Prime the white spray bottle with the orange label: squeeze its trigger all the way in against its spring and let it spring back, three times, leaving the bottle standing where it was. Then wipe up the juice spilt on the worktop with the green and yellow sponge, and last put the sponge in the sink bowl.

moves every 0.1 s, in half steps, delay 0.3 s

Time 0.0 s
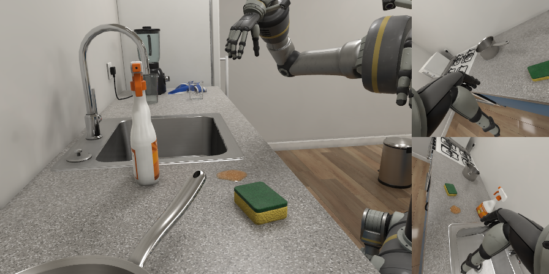C519 R528514475500600500436500423081t513490603i518589604m503590605r489590602l476588586e574527537 L572523358500600500563500577081t513510603i518411604m503410605r489410602l476412586e653492332

hold
Rm500499500
Ri498500500m500484499r500491501l500498501
Ri496500500m500463488r500464495l502480506
Ri496500500m501453468r502446473l505455497
Ri497500500m502465463r502457456l506449473
Rl503468461
Rl502490471
Rm500499494l500500486
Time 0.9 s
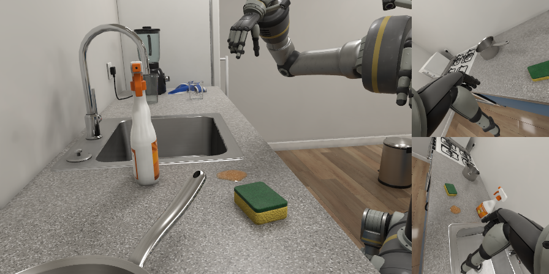C519 R528514475500600500436500423062t513490603i514589604m504540577r491536577l481543582e574527537 L572523358500600500563500577081t513510603i518411604m503410605r489410602l476412586e653492332

Rr500500496l501500495
R494500492502496506500m500500497r500500498l500500498
R485500480502492514500r500500498l500500499
R479500467505488522500r500500499
R473500459507484526500
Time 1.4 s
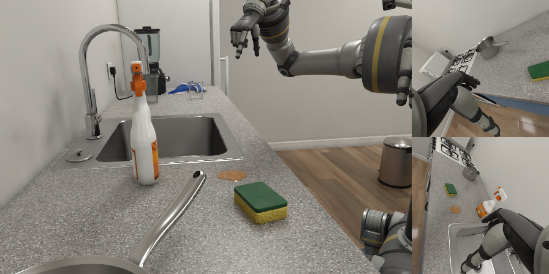C519 R528514475498600500437499422061t513489603i513589604m505536563r491533557l482533551e574527537 L572523358500600500563500577081t513510603i518411604m503410605r489410602l476412586e653492332

R469500457507482530500
R469500455507482532500r500501499
R469500455507482530500
R469500455507482530500
R469500457507482532500
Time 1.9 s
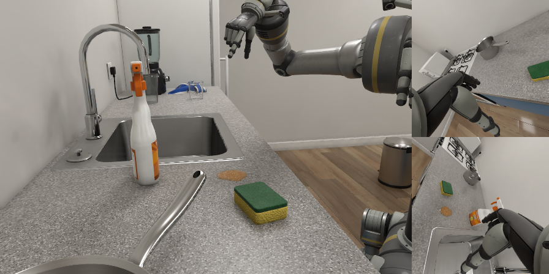C519 R519514464473596504451490413061t513489603i513589604m505536563r491533556l482533550e569526534 L572523358500600500563500577081t513510603i518411604m503410605r489410602l476412586e653492332

R469500457507482532500e490492494
R467500457507482530500e490488494
R467502457507482530500
R467502455507480530500
R469502457507480532500
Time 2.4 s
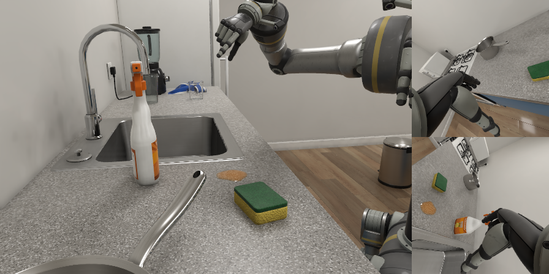C519 R509514451446584503471485406061t513489603i513589604m505536563r491534556l482533550e565523531 L572523358500600500563500577081t513510603i518411604m503410605r489410602l476412586e653492332

R469502459507482532500
R469502457507482530500e479502483
R467504457507482530500e482502485
R465502457507482530500
R467502459507482530500
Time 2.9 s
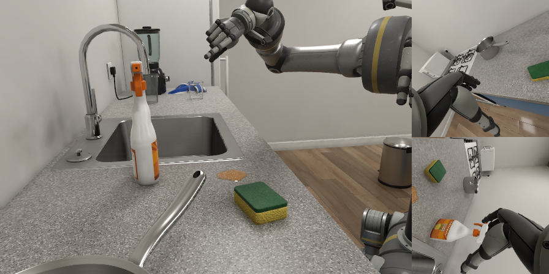C519 R500514439424564496493486401061t513489603i513589604m505536563r491534556l482533550e560523527 L572523358500600500563500577081t513510603i518411604m503410605r489410602l476412586e653492332

R467502457507482532500
R467504457507482532500
R467502459507482530500
R471502465505484526500
R477502473505488520500
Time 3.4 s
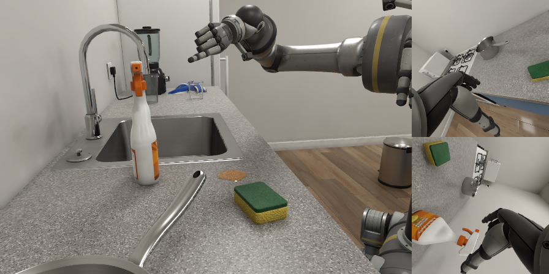C519 R490513426409540485514494401061t513489603i513589604m505536563r491534556l482533550e555521523 L572523358500600500563500577081t513510603i518411604m503410605r489410602l476412586e653492332

R485502484502492512500
hold
hold
hold
hold
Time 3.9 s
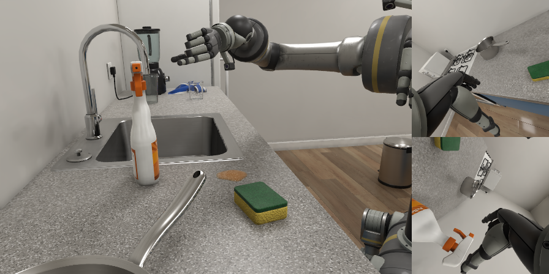C519 R484514420406526477524500403061t513489603i513589604m505536563r491534556l482533550e552520520 L572523358500600500563500577081t513510603i518411604m503410605r489410602l476412586e653492332

R488512494
R474526491
R464538487
R458542485
R456538487
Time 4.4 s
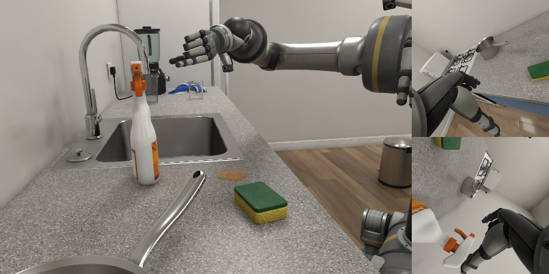C519 R482516419406526477524500403061t513489603i513589604m505536563r491534556l482533550e551519519 L572523358500600500563500577081t513510603i518411604m503410605r489410602l476412586e653492332

R456530491
R458520493
R460512495
R468506499
R478502501
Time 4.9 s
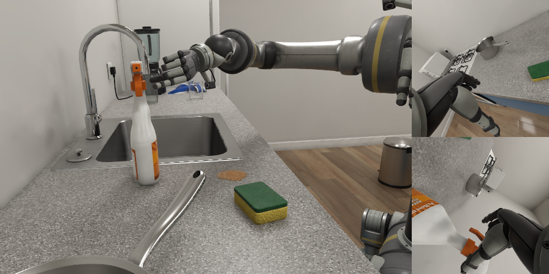C519 R470525416406526477524500403061t513489603i513589604m505536563r491534556l482533550e547517513 L572523358500600500563500577081t513510603i518411604m503410605r489410602l476412586e653492332

R490500500
hold
hold
Rt500502500i500499500
Rt500505501i500496501
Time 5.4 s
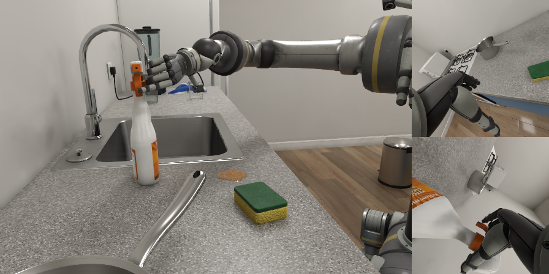C519 R465526415406526477524500403061t513489603i513589604m505536563r491534556l482533550e545517511 L572523358500600500563500577081t513510603i518411604m503410605r489410602l476412586e653492332

Rt500505501i500495501
Rt500507501i500493501
Rt500507501i500493501
Rt500506500i500498500
Rt500504500
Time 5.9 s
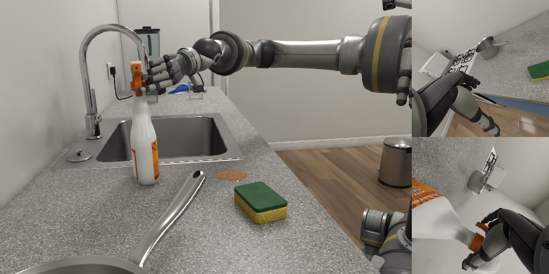C519 R465526415406526477524500403052t513495604i513583605m505536563r491534556l482533550e545517511 L572523358500600500563500577081t513510603i518411604m503410605r489410602l476412586e653492332

Rt500504500
Rt500504500
Rt500504500
Rt500504500
Rt500503500
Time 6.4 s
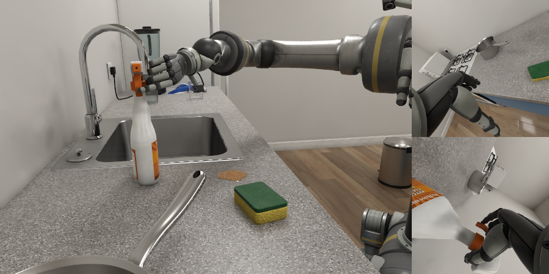C519 R465526415406526477524500403044t513503605i513583605m505536563r491534556l482533550e545517511 L572523358500600500563500577081t513510603i518411604m503410605r489410602l476412586e653492332

Rt500503500
hold
Rt500502500
Rt500502500
hold
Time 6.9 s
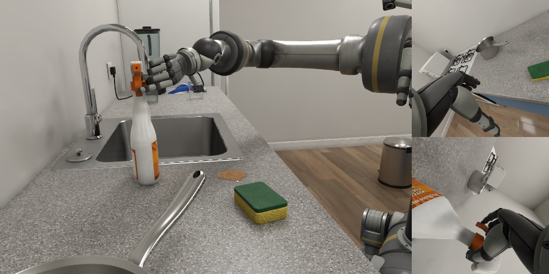C519 R465526415406526477524500403039t513508605i513583605m505536563r491534556l482533550e545517511 L572523358500600500563500577081t513510603i518411604m503410605r489410602l476412586e653492332

hold
Rt500502500
hold
hold
Rt500509499i500485501m500500499r500500499l501500499
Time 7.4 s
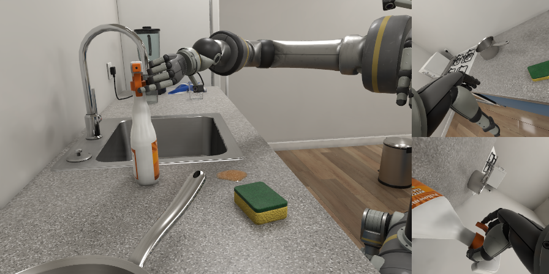C519 R465526415406526477524500403038t513509605i513583605m505536563r491534556l482533550e545517511 L572523358500600500563500577081t513510603i518411604m503410605r489410602l476412586e653492332

Rt501522496i501471500m500500497r500500497l501500498
Rt502532491i502461496
Rt503532491m500500497l501500498
Rt504534489i502469493m500500497r500500498l501500498
Ri502469492r500500498
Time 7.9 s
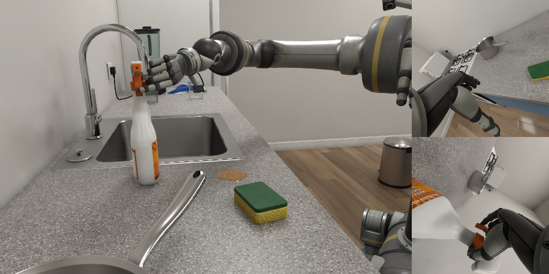C519 R465526416406526477524500403028t512514604i514571606m505536560r491534553l482533549e545517511 L572523358500600500563500577081t513510603i518411604m503410605r489410602l476412586e653492332

Rm500500497r500500498l500500498
Rr500500498l500500498
hold
Rt505532489m500500498r500500498l500500498
R500496500
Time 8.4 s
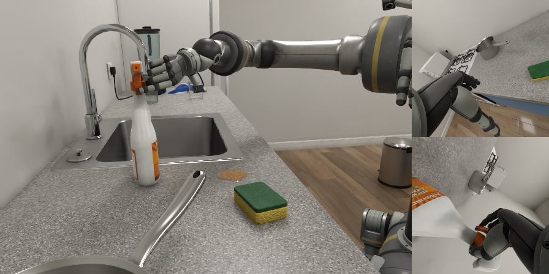C519 R465526415406526477524500403026t512516604i514571606m505537556r492534551l482533546e545517511 L572523358500600500563500577081t513510603i518411604m503410605r489410602l476412586e653492332

hold
Rm500501498r500501499l500501499
hold
R502498500
hold
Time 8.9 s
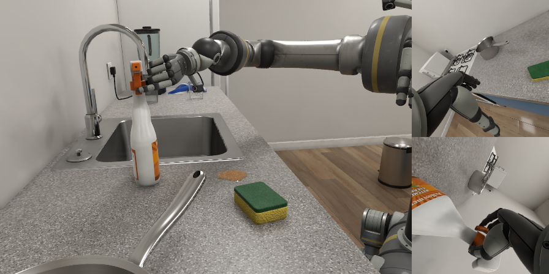C519 R464526415406526477524500403026t513515604i514571606m505537554r492534549l482533544e545516511 L572523358500600500563500577081t513510603i518411604m503410605r489410602l476412586e653492332

Rt502517496i501484498
Rt499500500i501500500
Rt500499500i500501500
hold
Rt499503500i500494501
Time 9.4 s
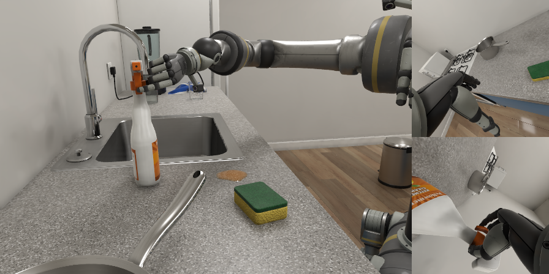C519 R465526415406526477524500403029t514515604i514574605m505538553r492534548l482534543e545516511 L572523358500600500563500577081t513510603i518411604m503410605r489410602l476412586e653492332

Rt499504500i500494501
Rt499501499i499497501m500500501
Rt499494499i499501501m500499505r500500503l500500501
Rt499488499i499504500m500498506l500499504
Rt499505500i499492501m500499508r500499506l500499506
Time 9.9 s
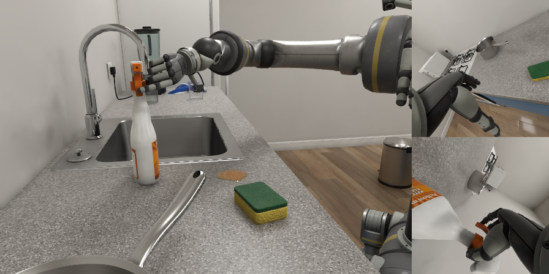C519 R465526415406526477524500403038t514509605i514580605m505538553r492534548l482534543e545516511 L572523358500600500563500577081t513510603i518411604m503410605r489410602l476412586e653492332

Rt501524498i500476500m500500503r500500503l501500503
Rt503538493i502463497m500501499r500501499l501501499
Rt503536491i503464495m500500497r500500498
Rt504533490i502468493m500500497r500500498
Rt504532490i501468492m500500497r500500498l500500498
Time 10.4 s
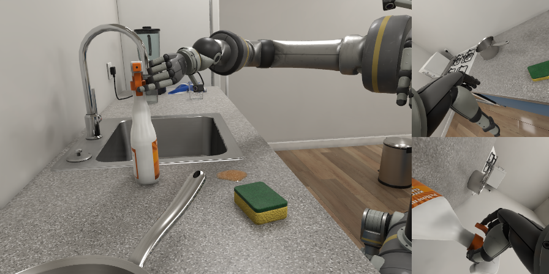C519 R465526416406526477524500403030t512512604i514573606m505536560r492534553l482533548e545517511 L572523358500600500563500577081t513510603i518411604m503410605r489410602l476412586e653492332

Rr500500498
Rt505531490m500500497r500500498l500500498
Rr500500498
Rt503521495i500479497
Rt501507499i500493500m500500501r500500501
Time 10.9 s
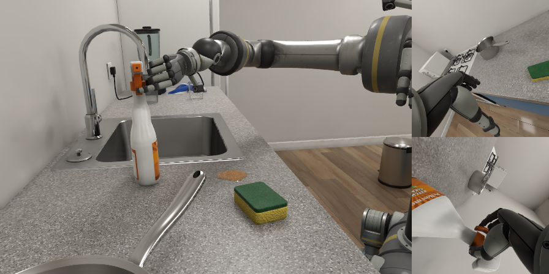C519 R465526415406526477524500403026t511515604i514571606m505536555r492534549l482534545e545517511 L572523358500600500563500577081t513510603i518411604m503410605r489410602l476412586e653492332

Rt499500500i500501500l500500501
Rt499499500
Rt499502500m500500501
Rt499503500i500494501
Rt499502499i500496501
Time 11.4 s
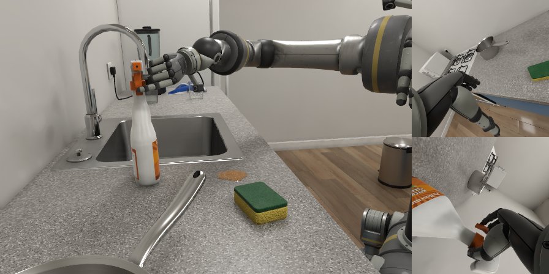C519 R465525415406526477524500403036t512509605i514579606m505536555r492534550l482534545e545516511 L572523358500600500563500577081t513510603i518411604m503410605r489410602l476412586e653492332

Rt500497499i500500501m500500502r500500502l500500501
Rt500490499i500506499m500500504r500500504l500499503
Rt500492501i498504500m500500506r500500505l500499505
Rt501517499i499485501m500500503r500500502l500500503
Rt503535495i501469500m500501499r499500499l500501499
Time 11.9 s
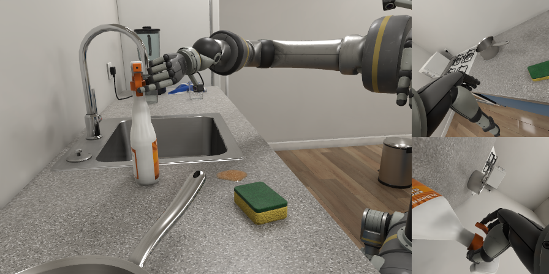C519 R465526415406526477524500403042t512505604i514582606m505536558r492534552l482533546e545516511 L572523358500600500563500577081t513510603i518411604m503410605r489410602l476412586e653492332

Rt503540490i502462496m500500497l501500498
Rt503533491r500500498l501501498
Rt504532490i501469493m500500497r500500498l501501498
Ri502469493r500500498
Rt505531490m500500497r500500498l500500498
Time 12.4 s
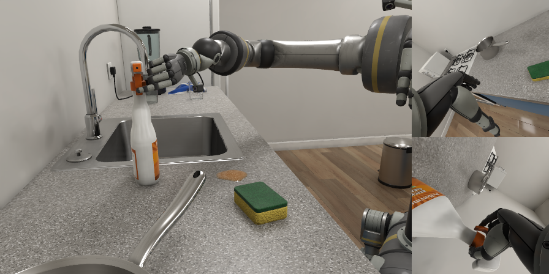C519 R465526416406526477524500403026t511515604i514572607m505536558r491534552l482533547e545517511 L572523358500600500563500577081t513510603i518411604m503410605r489410602l476412586e653492332

Rr500500498l500500498
Rt503523494i500477497m500500498
Rt501513498i499487499m500501500l500501500
Rt499500500i499500500m500500501r500500501l500500501
Rt500499500
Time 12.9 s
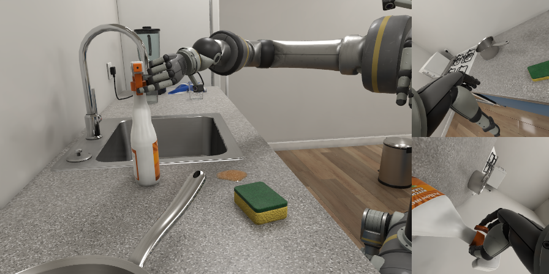C519 R465526415406526477524500403026t512516604i515572607m505537555r492534549l482534544e545516511 L572523358500600500563500577081t513510603i518411604m503410605r489410602l476412586e653492332

Ri501497501
Rt499503499i501494501
Rt499503499i501495501
Rt499499500i500496502m500500501r500500501l501500501
Rt499492500i499504500m500500504r500500503l501499502
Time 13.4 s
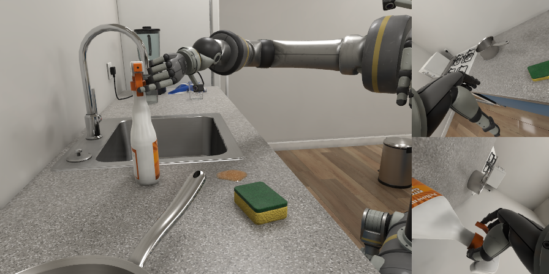C519 R465526415406526477524500403037t513509604i515580606m505537556r492534550l482534545e545516511 L572523358500600500563500577081t513510603i518411604m503410605r489410602l476412586e653492332

Rt500485500i499507498m500500505l500499503
Rt501485500i498508497m500500505r500500503l500499503
R500500498t501489499
Rt500494498r500500502
R502500496t500497499l500500501
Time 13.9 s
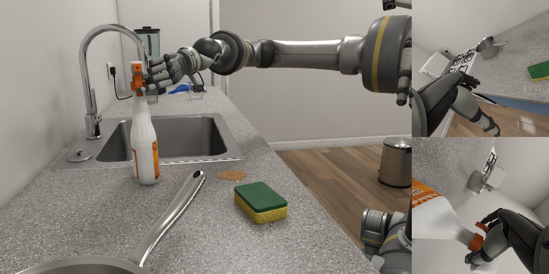C519 R465526416406526477524500403054t512495604i513587604m505536560r492534553l482533548e545517511 L572523358500600500563500577081t513510603i518411604m503410605r489410602l476412586e653492332

R502500496i500500501
R504500496
R506500496
R530500505
R556500512
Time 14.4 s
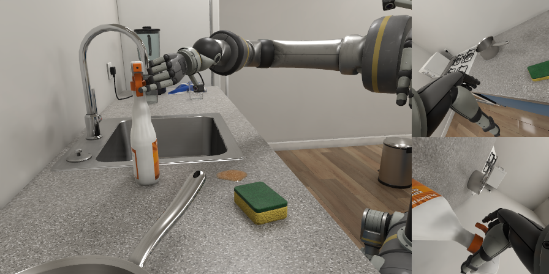C519 R465526415406526477524500403062t512489603i512589604m505536562r492534555l482533550e545516510 L572523358500600500563500577081t513510603i518411604m503410605r489410602l476412586e653492332

R570504508496506494500
R568510494492514486500
R553514480489518480500
R537518475487522476500
R529518471487524474500
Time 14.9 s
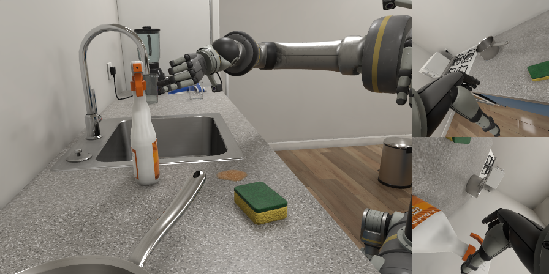C519 R479527415407530481519496402061t512489603i512587604m505536562r492534555l482533550e549519516 L572523358500600500563500577081t513510603i518411604m503410605r489410602l476412586e653492332

R529518469487524474500
R529518469487524476500
R529518471487524476500
R529520471485524474500
R529520471485524474500
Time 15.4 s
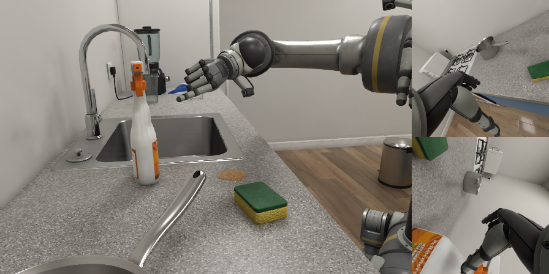C519 R489533408413549496494483402061t512489603i512587604m505536562r492534555l482533550e544516509 L572523358500600500563500577081t513510603i518411604m503410605r489410602l476412586e653492332

R529520471487524474500
R527520471487524474500
R527518471487524476500
R527518471487524476500
R527518471487524476500
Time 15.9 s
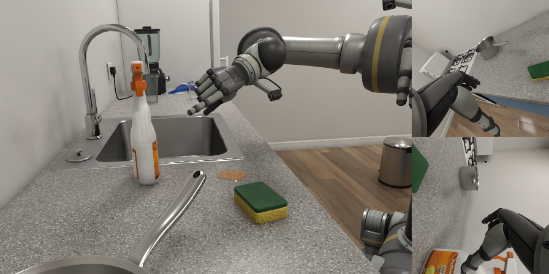C519 R497539401428569507467475409061t512489603i512587604m505536562r492534555l482533550e539511498 L572523358500600500563500577081t513510603i518411604m503410605r489410602l476412586e653492332

R527520471487524474500
R527520471487524474500
R527520473487524476500e491480458
R527518473487524476500e493480458
R527518471487524476500
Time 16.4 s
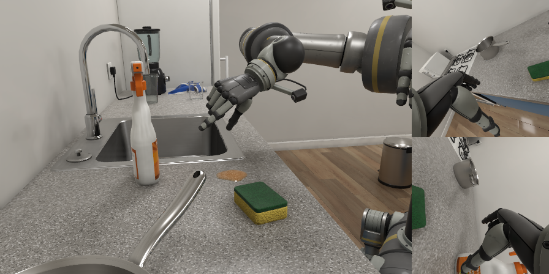C519 R506545393449585512441476423061t512489603i512587604m505536562r492534555l482533550e535507485 L572523358500600500563500577081t513510603i518411604m503410605r489410602l476412586e653492332

R527520473487522476500
R527520473487522474500
R527520473487524474500e499482462
R527520473487524476500
R527520473485524476500
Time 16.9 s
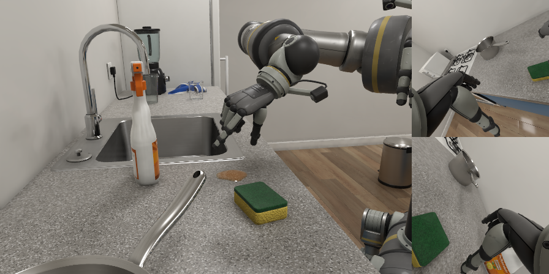C519 R514551385473596510421484441061t512489603i512587604m505536562r492534555l482533550e533504474 L572523358500600500563500577081t513510603i518411604m503410605r489410602l476412586e653492332

R525522475487524476500e499496470
R521518479489518480500e501486476
R516510485492514486500
R508504494496508492500
R502502498
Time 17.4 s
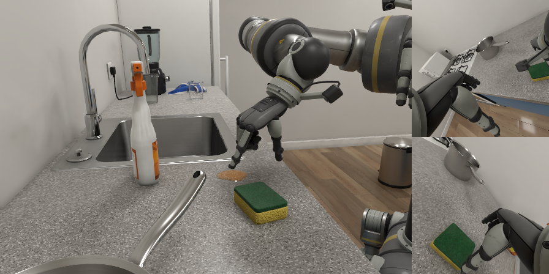C519 R522556378496600502408497461061t512489603i512587604m505536562r492534555l482533550e533501465 L572523358500600500563500577081t513510603i518411604m503410605r489410602l476412586e653492332

hold
hold
hold
hold
hold
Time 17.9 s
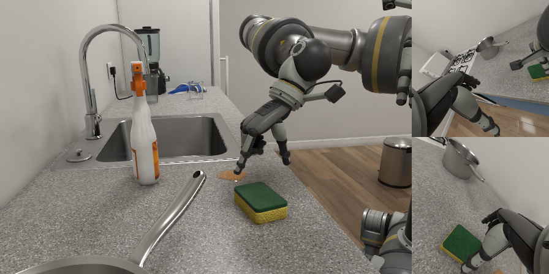C519 R523557377500600500406500465061t512489603i512587604m505536562r492534555l482533550e533500464 L572523358500600500563500577081t513510603i518411604m503410605r489410602l476412586e653492332

R498502500
hold
hold
hold
hold
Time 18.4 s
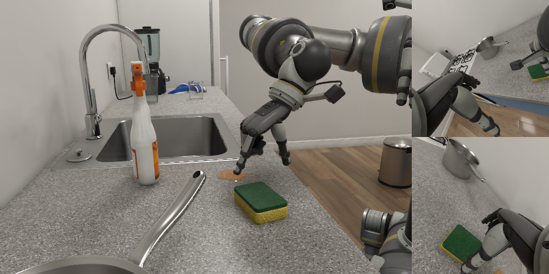C519 R523557377500600500406500465061t512489603i512587604m505536562r492534555l482533550e533501464 L572523358500600500563500577081t513510603i518411604m503410605r489410602l476412586e653492332

Ri501502499m500500504r500500501
Ri503502500m499503518r500499511l501498504
Ri504502500m498521536r498509533l501500522
Ri504502500m499541537r497535545l498520539
Rm499548523r498556533l493550532
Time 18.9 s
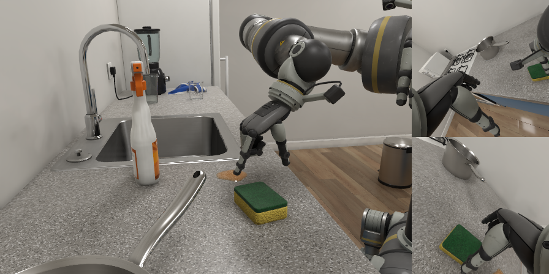C519 R523557377500600500406500465060t512489603i514587605m505536568r492533558l482532551e533501464 L572523358500600500563500577081t513510603i518411604m503410605r489410602l476412586e653492332

Rr499547513l493553513
Rm500516500l497532499
Rm500506500r500508498l500514495
hold
Rl500503498
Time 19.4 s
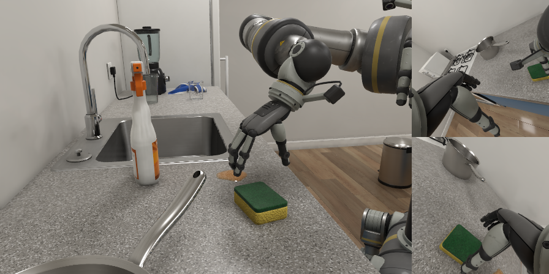C519 R523557377500600500406500465081t512489603i518589604m503587605r489587603l476583588e533501464 L572523358500600500563500577081t513510603i518411604m503410605r489410602l476412586e653492332

hold
Rl500501499
hold
hold
hold
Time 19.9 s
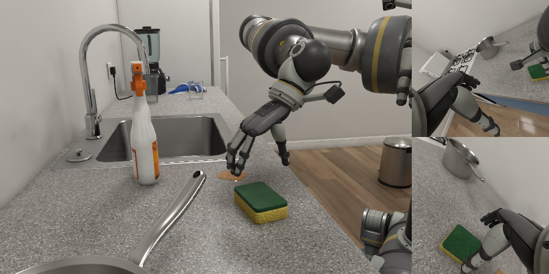C519 R523557377500600500406500465081t512489603i518589604m503589605r489590602l477585587e533501464 L572523358500600500563500577081t513510603i518411604m503410605r489410602l476412586e653492332

hold
hold
hold
hold
hold
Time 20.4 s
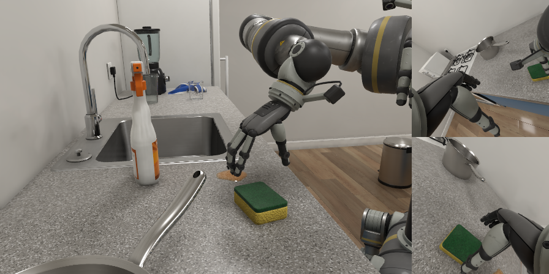C519 R523557377500600500406500465081t512489603i518589604m503589605r489590602l477585587e533501464 L572523358500600500563500577081t513510603i518411604m503410605r489410602l476412586e653492332

hold
hold
hold
hold
hold
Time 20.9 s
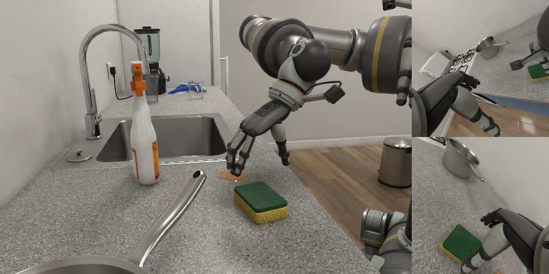C519 R523557377500600500406500465081t512489603i518589604m503589605r489590602l477585587e533501464 L572523358500600500563500577081t513510603i518411604m503410605r489410602l476412586e653492332

hold
hold
hold
hold
hold
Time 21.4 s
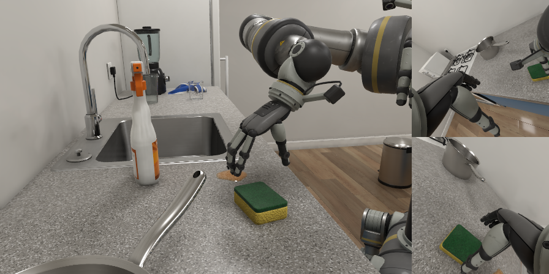C519 R523557377500600500406500465081t512489603i518589604m503589605r489590602l477585587e533501464 L572523358500600500563500577081t513510603i518411604m503410605r489410602l476412586e653492332

hold
hold
hold
hold
hold
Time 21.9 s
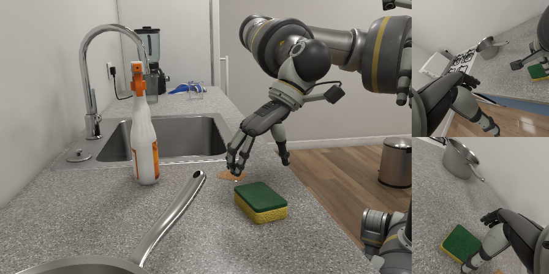C519 R523557377500600500406500465081t512489603i518589604m503589605r489590602l477585587e533501464 L572523358500600500563500577081t513510603i518411604m503410605r489410602l476412586e653492332

hold
hold
hold
hold
hold
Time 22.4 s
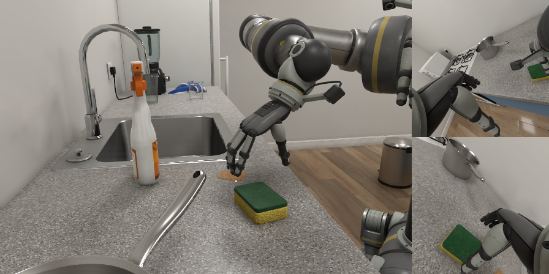C519 R523557377500600500406500465081t512489603i518589604m503589605r489590602l477585587e533501464 L572523358500600500563500577081t513510603i518411604m503410605r489410602l476412586e653492332

hold
hold
hold
hold
hold
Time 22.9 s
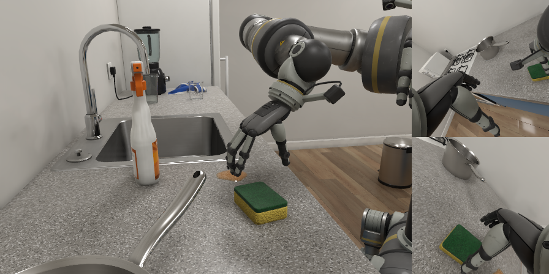C519 R523557377500600500406500465081t512489603i518589604m503589605r489590602l477585587e533501464 L572523358500600500563500577081t513510603i518411604m503410605r489410602l476412586e653492332

hold
hold
hold
hold
hold
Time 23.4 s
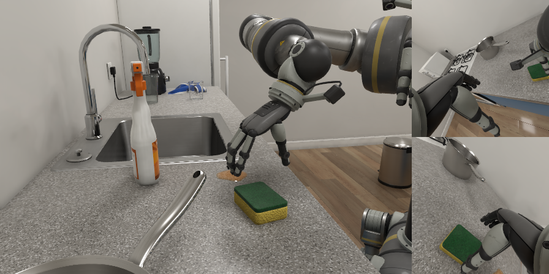C519 R523557377500600500406500465081t512489603i518589604m503589605r489590602l477585587e533501464 L572523358500600500563500577081t513510603i518411604m503410605r489410602l476412586e653492332

hold
hold
hold
hold
hold
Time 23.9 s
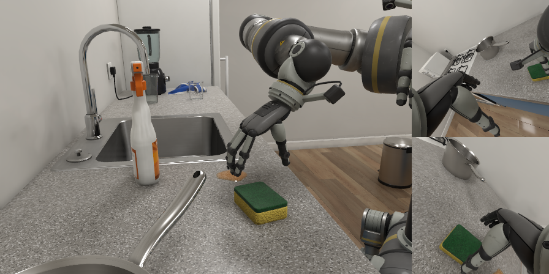C519 R523557377500600500406500465081t512489603i518589604m503589605r489590602l477585587e533501464 L572523358500600500563500577081t513510603i518411604m503410605r489410602l476412586e653492332

hold
hold
hold
hold
hold
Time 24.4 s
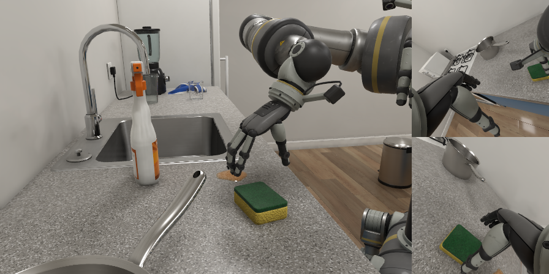C519 R523557377500600500406500465081t512489603i518589604m503589605r489590602l477585587e533501464 L572523358500600500563500577081t513510603i518411604m503410605r489410602l476412586e653492332

hold
hold
hold
hold
hold
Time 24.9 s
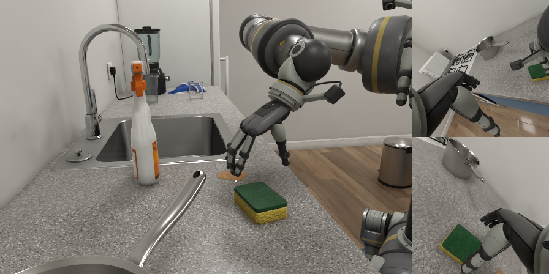C519 R523557377500600500406500465081t512489603i518589604m503589605r489590602l477585587e533501464 L572523358500600500563500577081t513510603i518411604m503410605r489410602l476412586e653492332

hold
hold
hold
hold
hold
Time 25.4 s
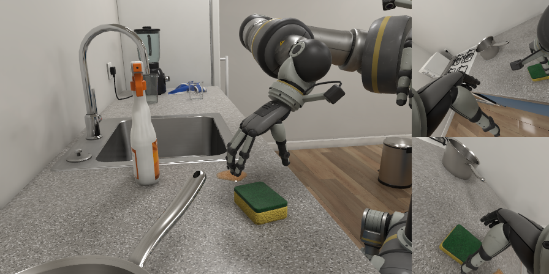C519 R523557377500600500406500465081t512489603i518589604m503589605r489590602l477585587e533501464 L572523358500600500563500577081t513510603i518411604m503410605r489410602l476412586e653492332

R500514500t500506501i500496501m500499500r500497500l499499501
R500528500i500495501m500495500r500494500
R502540498t500505501e500504490
R502546496t500503501m500499500e501496484
R500546496500498500500t500500501m500498500e500504486
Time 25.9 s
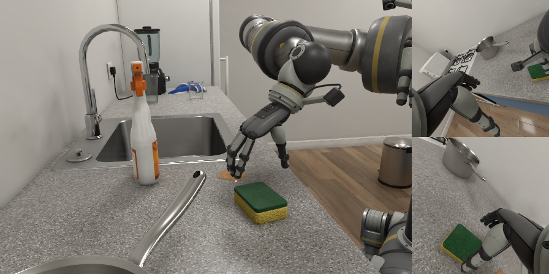C519 R523560377500600500406500465081t513493604i517585605m503588605r489587602l477584588e533502464 L572523358500600500563500577081t513510603i518411604m503410605r489410602l476412586e653492332

R500546498
R500540500
R500528500e500502490
R502512500
hold
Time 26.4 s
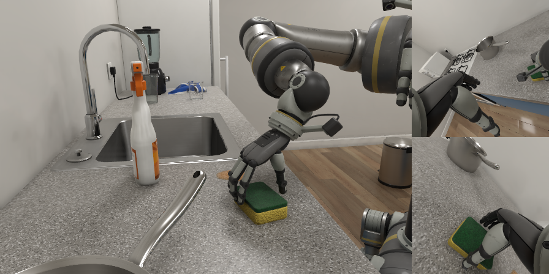C519 R523573377500600500407500464077t513495605i517584605m503584605r489584602l476584588e533504460 L572523358500600500563500577081t513510603i518411604m503410605r489410602l476412586e653492332

R500500500
hold
Ri500498500m500498500r500497500l500499501
Rt500504500i500495500m500495500r500493500l500496502
Rt500508500i500492500m500492500r500491500l500493503
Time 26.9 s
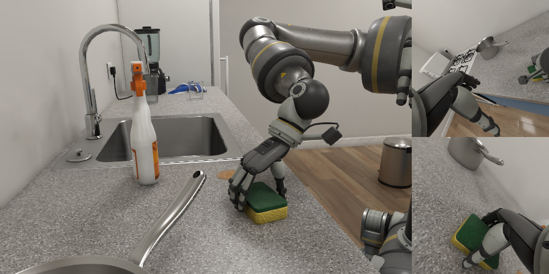C519 R523574377500600500407500464077t513495605i517584605m503584605r489584602l476584588e533503459 L572523358500600500563500577081t513510603i518411604m503410605r489410602l476412586e653492332

Rt500510500i500490500m500490500r500490500l501491503
Rt500509499i500489500m500489500l501490502
Rt500509500i500495500m500495500r500494500
Rt500504500i500495500m500495500
Rt500501500i500499500m500499500r500496500l500498500
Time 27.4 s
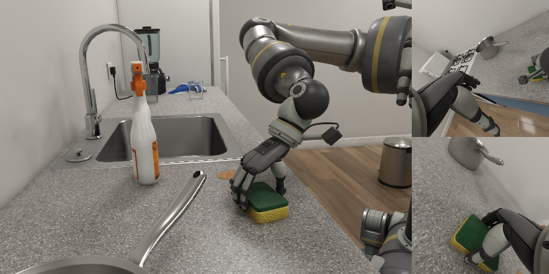C519 R523574377500600500407500464058t513503605i517573605m503573605r489573602l477573592e533503459 L572523358500600500563500577081t513510603i518411604m503410605r489410602l476412586e653492332

Rt500507500i500496500m500498500r500495500l500497500
Rt500514500i500494500m500497500
R500498500t500518499i500492499m500496499
R500484500t500517499i500491499m500495499r500496500l500498500
R500470506t500515498i500491499m500494499r500495500l500496500
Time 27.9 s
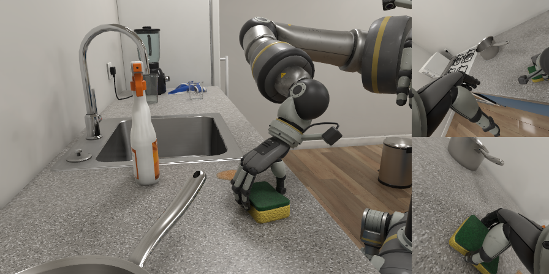C519 R523574377500600500407500464052t514505605i517570605m503570606r489568602l477568592e533503459 L572523358500600500563500577081t513510603i518411604m503410605r489410602l476412586e653492332

R499466528m500494499r501494500l500495500
R500468552t499509499m500495500r501494500l500495500
R500484574t499506499i500495500r500494500l500496500
R501498584t498505500i500496500l500497500
R501504590t498504500m500498500r500496500l500497500
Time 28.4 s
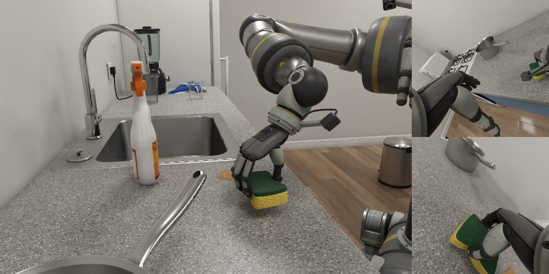C519 R523567383500600500407500464040t514513604i517565605m503565605r489564602l477564592e533501467 L572523358500600500563500577081t513510603i518411604m503410605r489410602l476412586e653492332

R499504590t499504500i500497500
R499504590i500498500m500499500
R501504586t499505500
R502504570
R502502550
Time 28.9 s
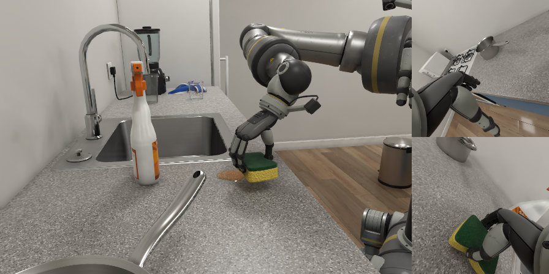C519 R523568407500600500407500464044t514508605i517565605m503564605r489561603l477561592e537508494 L572523358500600500563500577081t513510603i518411604m503410605r489410602l476412586e653492332

R499502526t499506500
hold
hold
Rt499509500
R500502500t499510499i500496499
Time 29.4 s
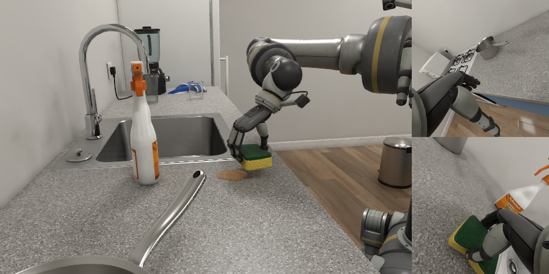C519 R523568419500600500407500464046t514506605i517565605m503564605r489561603l477561592e543515507 L572523358500600500563500577081t513510603i518411604m503410605r489410602l476412586e653492332

R500514500500502498500
R498528500
R490532496t499507500i501497500
R480530491
R464518485t498506500i500498500
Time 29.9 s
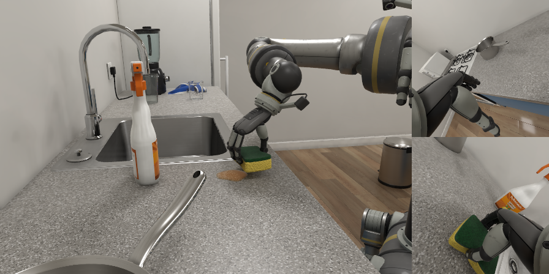C519 R523571419501600500406501465044t514508605i517565605m503564605r489561603l477561592e543515506 L572523358500600500563500577081t513510603i518411604m503410605r489410602l476412586e653492332

R451506482
R445502480t499507500
R443502480t499507500i500499500e489494476
R445502480
R453502483
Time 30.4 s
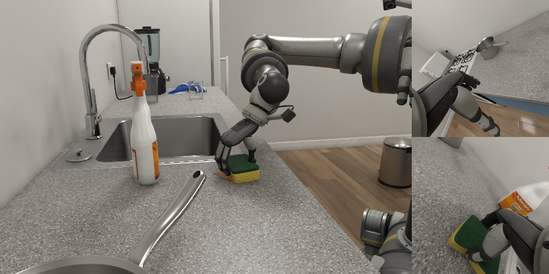C519 R513575415501600500406501465046t514506605i517565605m503564605r489561602l477561592e540512500 L572523358500600500563500577081t513510603i518411604m503410605r489410602l476412586e653492332

R484502495t499508500i500497500
R518502507t499509500
R543500517
R553502520
R557502520
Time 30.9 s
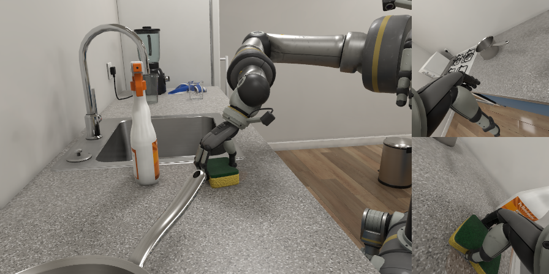C519 R505575412501600500406501465046t514506605i517566605m503564605r489561602l477561592e538511497 L572523357500600500563500577081t513510603i518411604m503410605r489410602l476412586e653492332

R557502522t498507500i500497500
R559500522t498506500
R557494522
R543470517i500498500
R526446509t499507500i500497500
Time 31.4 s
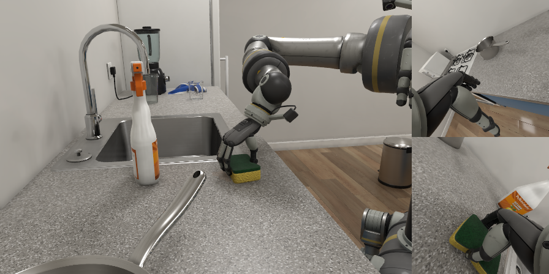C519 R520575417500600500406500465046t514507605i517566606m503564605r489561603l477561592e541514504 L572523358500600500563500577081t513510603i518411604m503410605r489410602l476412586e653492332

R516446505t499509499
R510460504t499510499i500496499
R506480502
Rt499508500
Rt499506500i501498500
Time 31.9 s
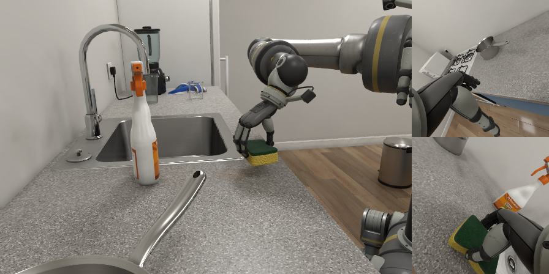C519 R527564420500600500406500465045t514507605i517566606m503564605r489561603l477561592e544515509 L572523358500600500563500577081t513510603i518411604m503410605r489410602l476412586e653492332

hold
R496500504t499506500
R479498521
R457498539500502500500
R440498556
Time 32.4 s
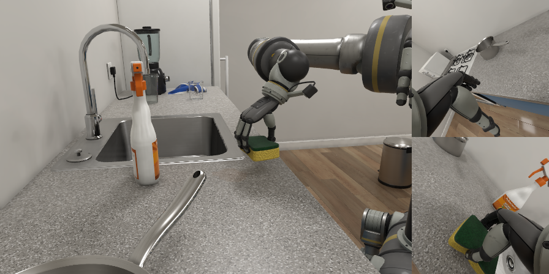C519 R527564421501600500406501465046t514506605i518566605m503564605r489561603l477561592e544515509 L572523358500600500563500577081t513510603i518411604m503410605r489410602l476412586e653492332

R428498566500502500500
R424498572500504500500t499506500
R426496572
R424496572500502502500e529522527
R424498572500504502500t499508500
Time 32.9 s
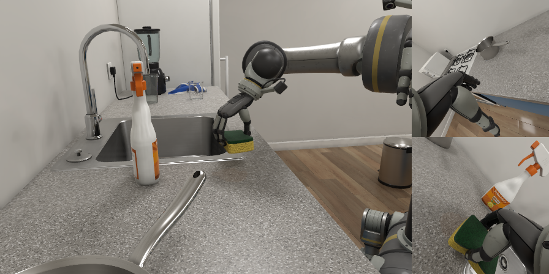C519 R510563436501600500406501467046t514506605i518566605m503564605r489561603l477561592e554526521 L572523358500600500563500577081t513510603i518411604m503410605r489410602l476412586e653492332

R424498570t499509500i500496500
R424496570500502500500t499510500
R426496572500504500500
R426500570t499508500
R426512568500502502500i500498500
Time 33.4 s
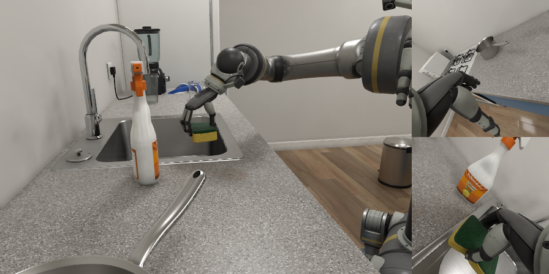C519 R489562456501600500405500469046t514506605i518565606m503564605r489561603l477561592e559531525 L572523358500600500563500577081t513510603i518411604m503410605r489410602l476412586e653492332

R430528564502502502500t498506500e490486494
R444554554502504502500
R461578537
R479594521t499508499
R492602508t499509499i500496499
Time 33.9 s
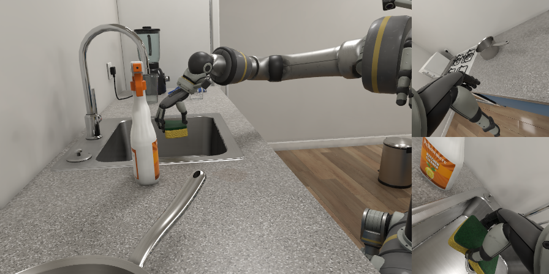C519 R470568474500600500404500472046t514506605i518566606m503564605r489561603l477561592e557529524 L572523358500600500563500577081t513510603i518411604m503410605r489410602l476412586e653492332

R498604500t499510499
R500604498t499508500
R500602498t499507500i500498500
R500594500t499506500
R500576502
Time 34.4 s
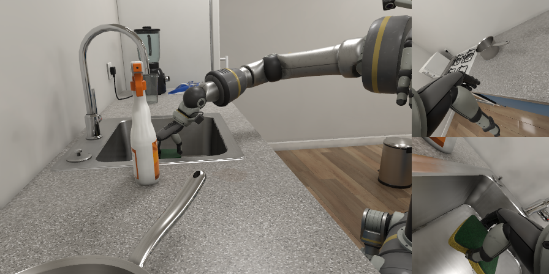C519 R467596476500600500404500472045t514507604i518565605m503564605r489561603l477561592e554528521 L572523358500600500563500577081t513510603i518411604m503410605r489410602l476412586e653492332

R500558502e458470441
R500540502e473486457
R502528500t499506500
R500512498i500498500
hold
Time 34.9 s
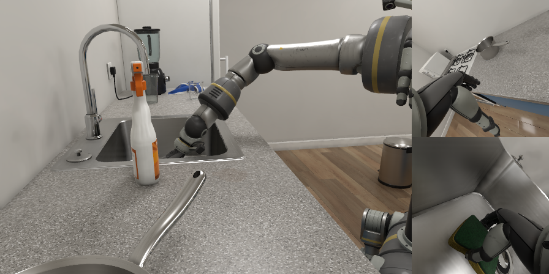C519 R467616477500600500404500472046t514506605i518566606m503564605r489561603l477561592e543520507 L572523358500600500563500577081t513510603i518411604m503410605r489410602l476412586e653492332

hold
hold
Rm500499500
Rt499502500i500502500m500504500r500504501l500505500
Rt499495500i500511500m500513500r500514501l500514499
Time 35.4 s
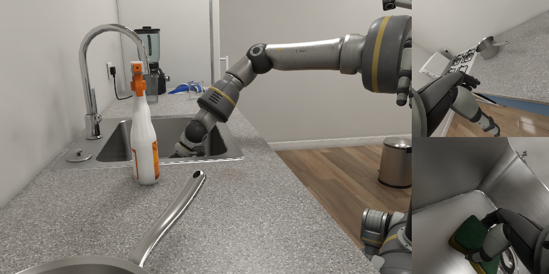C519 R467617477500600500404500472047t514506605i518566606m503564605r489561603l477561592e542520505 L572523358500600500563500577081t513510603i518411604m503410605r489410602l476412586e653492332

Rt499491500i500516500m500518500r500520500l499520497
Rt499491500i500514499m500515499r501518498l500516496
Rr501512498l500508498
Rt500498500i500502500r500504499
hold
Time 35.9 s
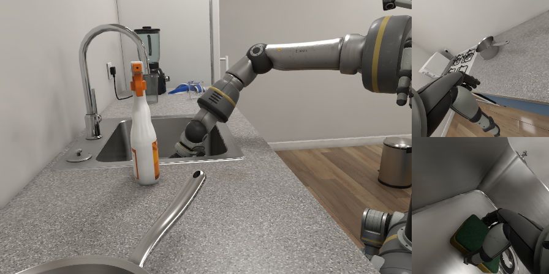C519 R467617477500600500404500472072t513497605i518582606m503581606r489580603l476580590e542520505 L572523358500600500563500577081t513510603i518411604m503410605r489410602l476412586e653492332

R500494500t500501500l500501499
R500470500
R500442500
R502420498l500499501
R502406498
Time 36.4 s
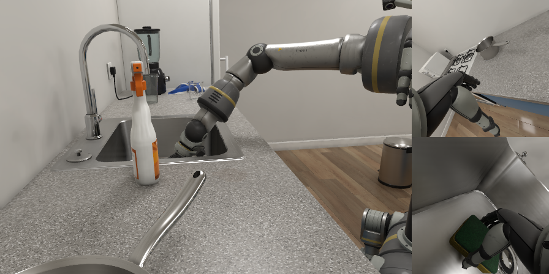C519 R467614477499600501404500472076t513495605i518584606m503584605r489584602l477583588e544520508 L572523357500600500563500577081t513510603i518411604m503410605r489410602l476412586e653492332

R502398500500500498500l500499501
R500396502l500501499
R500396502
R500400502
R500420500e502492504
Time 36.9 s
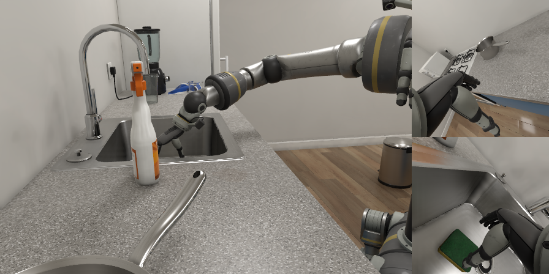C519 R467588476500600500404500472076t513495605i518584606m503584605r489584602l477582589e556531522 L572523358500600500563500577081t513510603i518411604m503410605r489410602l476412586e653492332

R500444498
R500470498
hold
hold
hold
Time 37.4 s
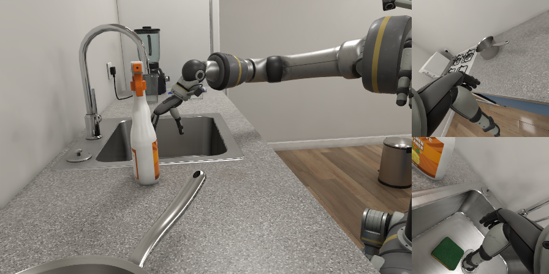C519 R467569476500600500404500472076t513495605i518584606m503584605r489584602l477581589e557530523 L572523358500600500563500577081t513510603i518411604m503410605r489410602l476412586e653492332

hold
hold
hold
hold
hold
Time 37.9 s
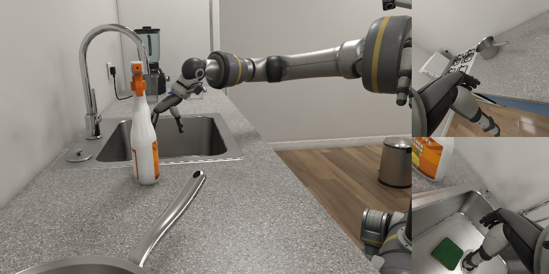C519 R467569476500600500404500472076t513495605i518584606m503584605r489584602l477581589e557530523 L572523358500600500563500577081t513510603i518411604m503410605r489410602l476412586e653492332

hold
hold
hold
hold
hold
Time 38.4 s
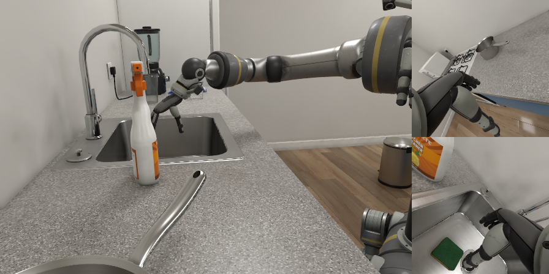C519 R467569476500600500404500472076t513495605i518584606m503584605r489584602l477581589e557530523 L572523358500600500563500577081t513510603i518411604m503410605r489410602l476412586e653492332

hold
hold
hold
hold
hold
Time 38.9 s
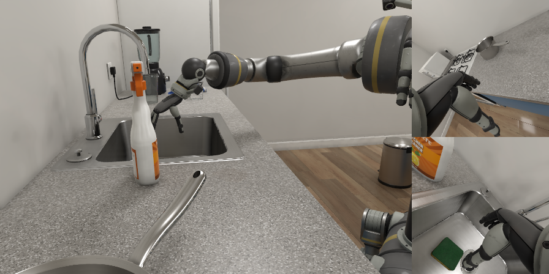C519 R467569476500600500404500472076t513495605i518584606m503584605r489584602l477581589e557530523 L572523358500600500563500577081t513510603i518411604m503410605r489410602l476412586e653492332

hold
hold
hold
hold
hold
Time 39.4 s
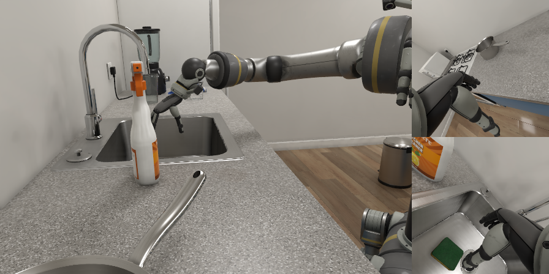C519 R467569476500600500404500472076t513495605i518584606m503584605r489584602l477581589e557530523 L572523358500600500563500577081t513510603i518411604m503410605r489410602l476412586e653492332

done
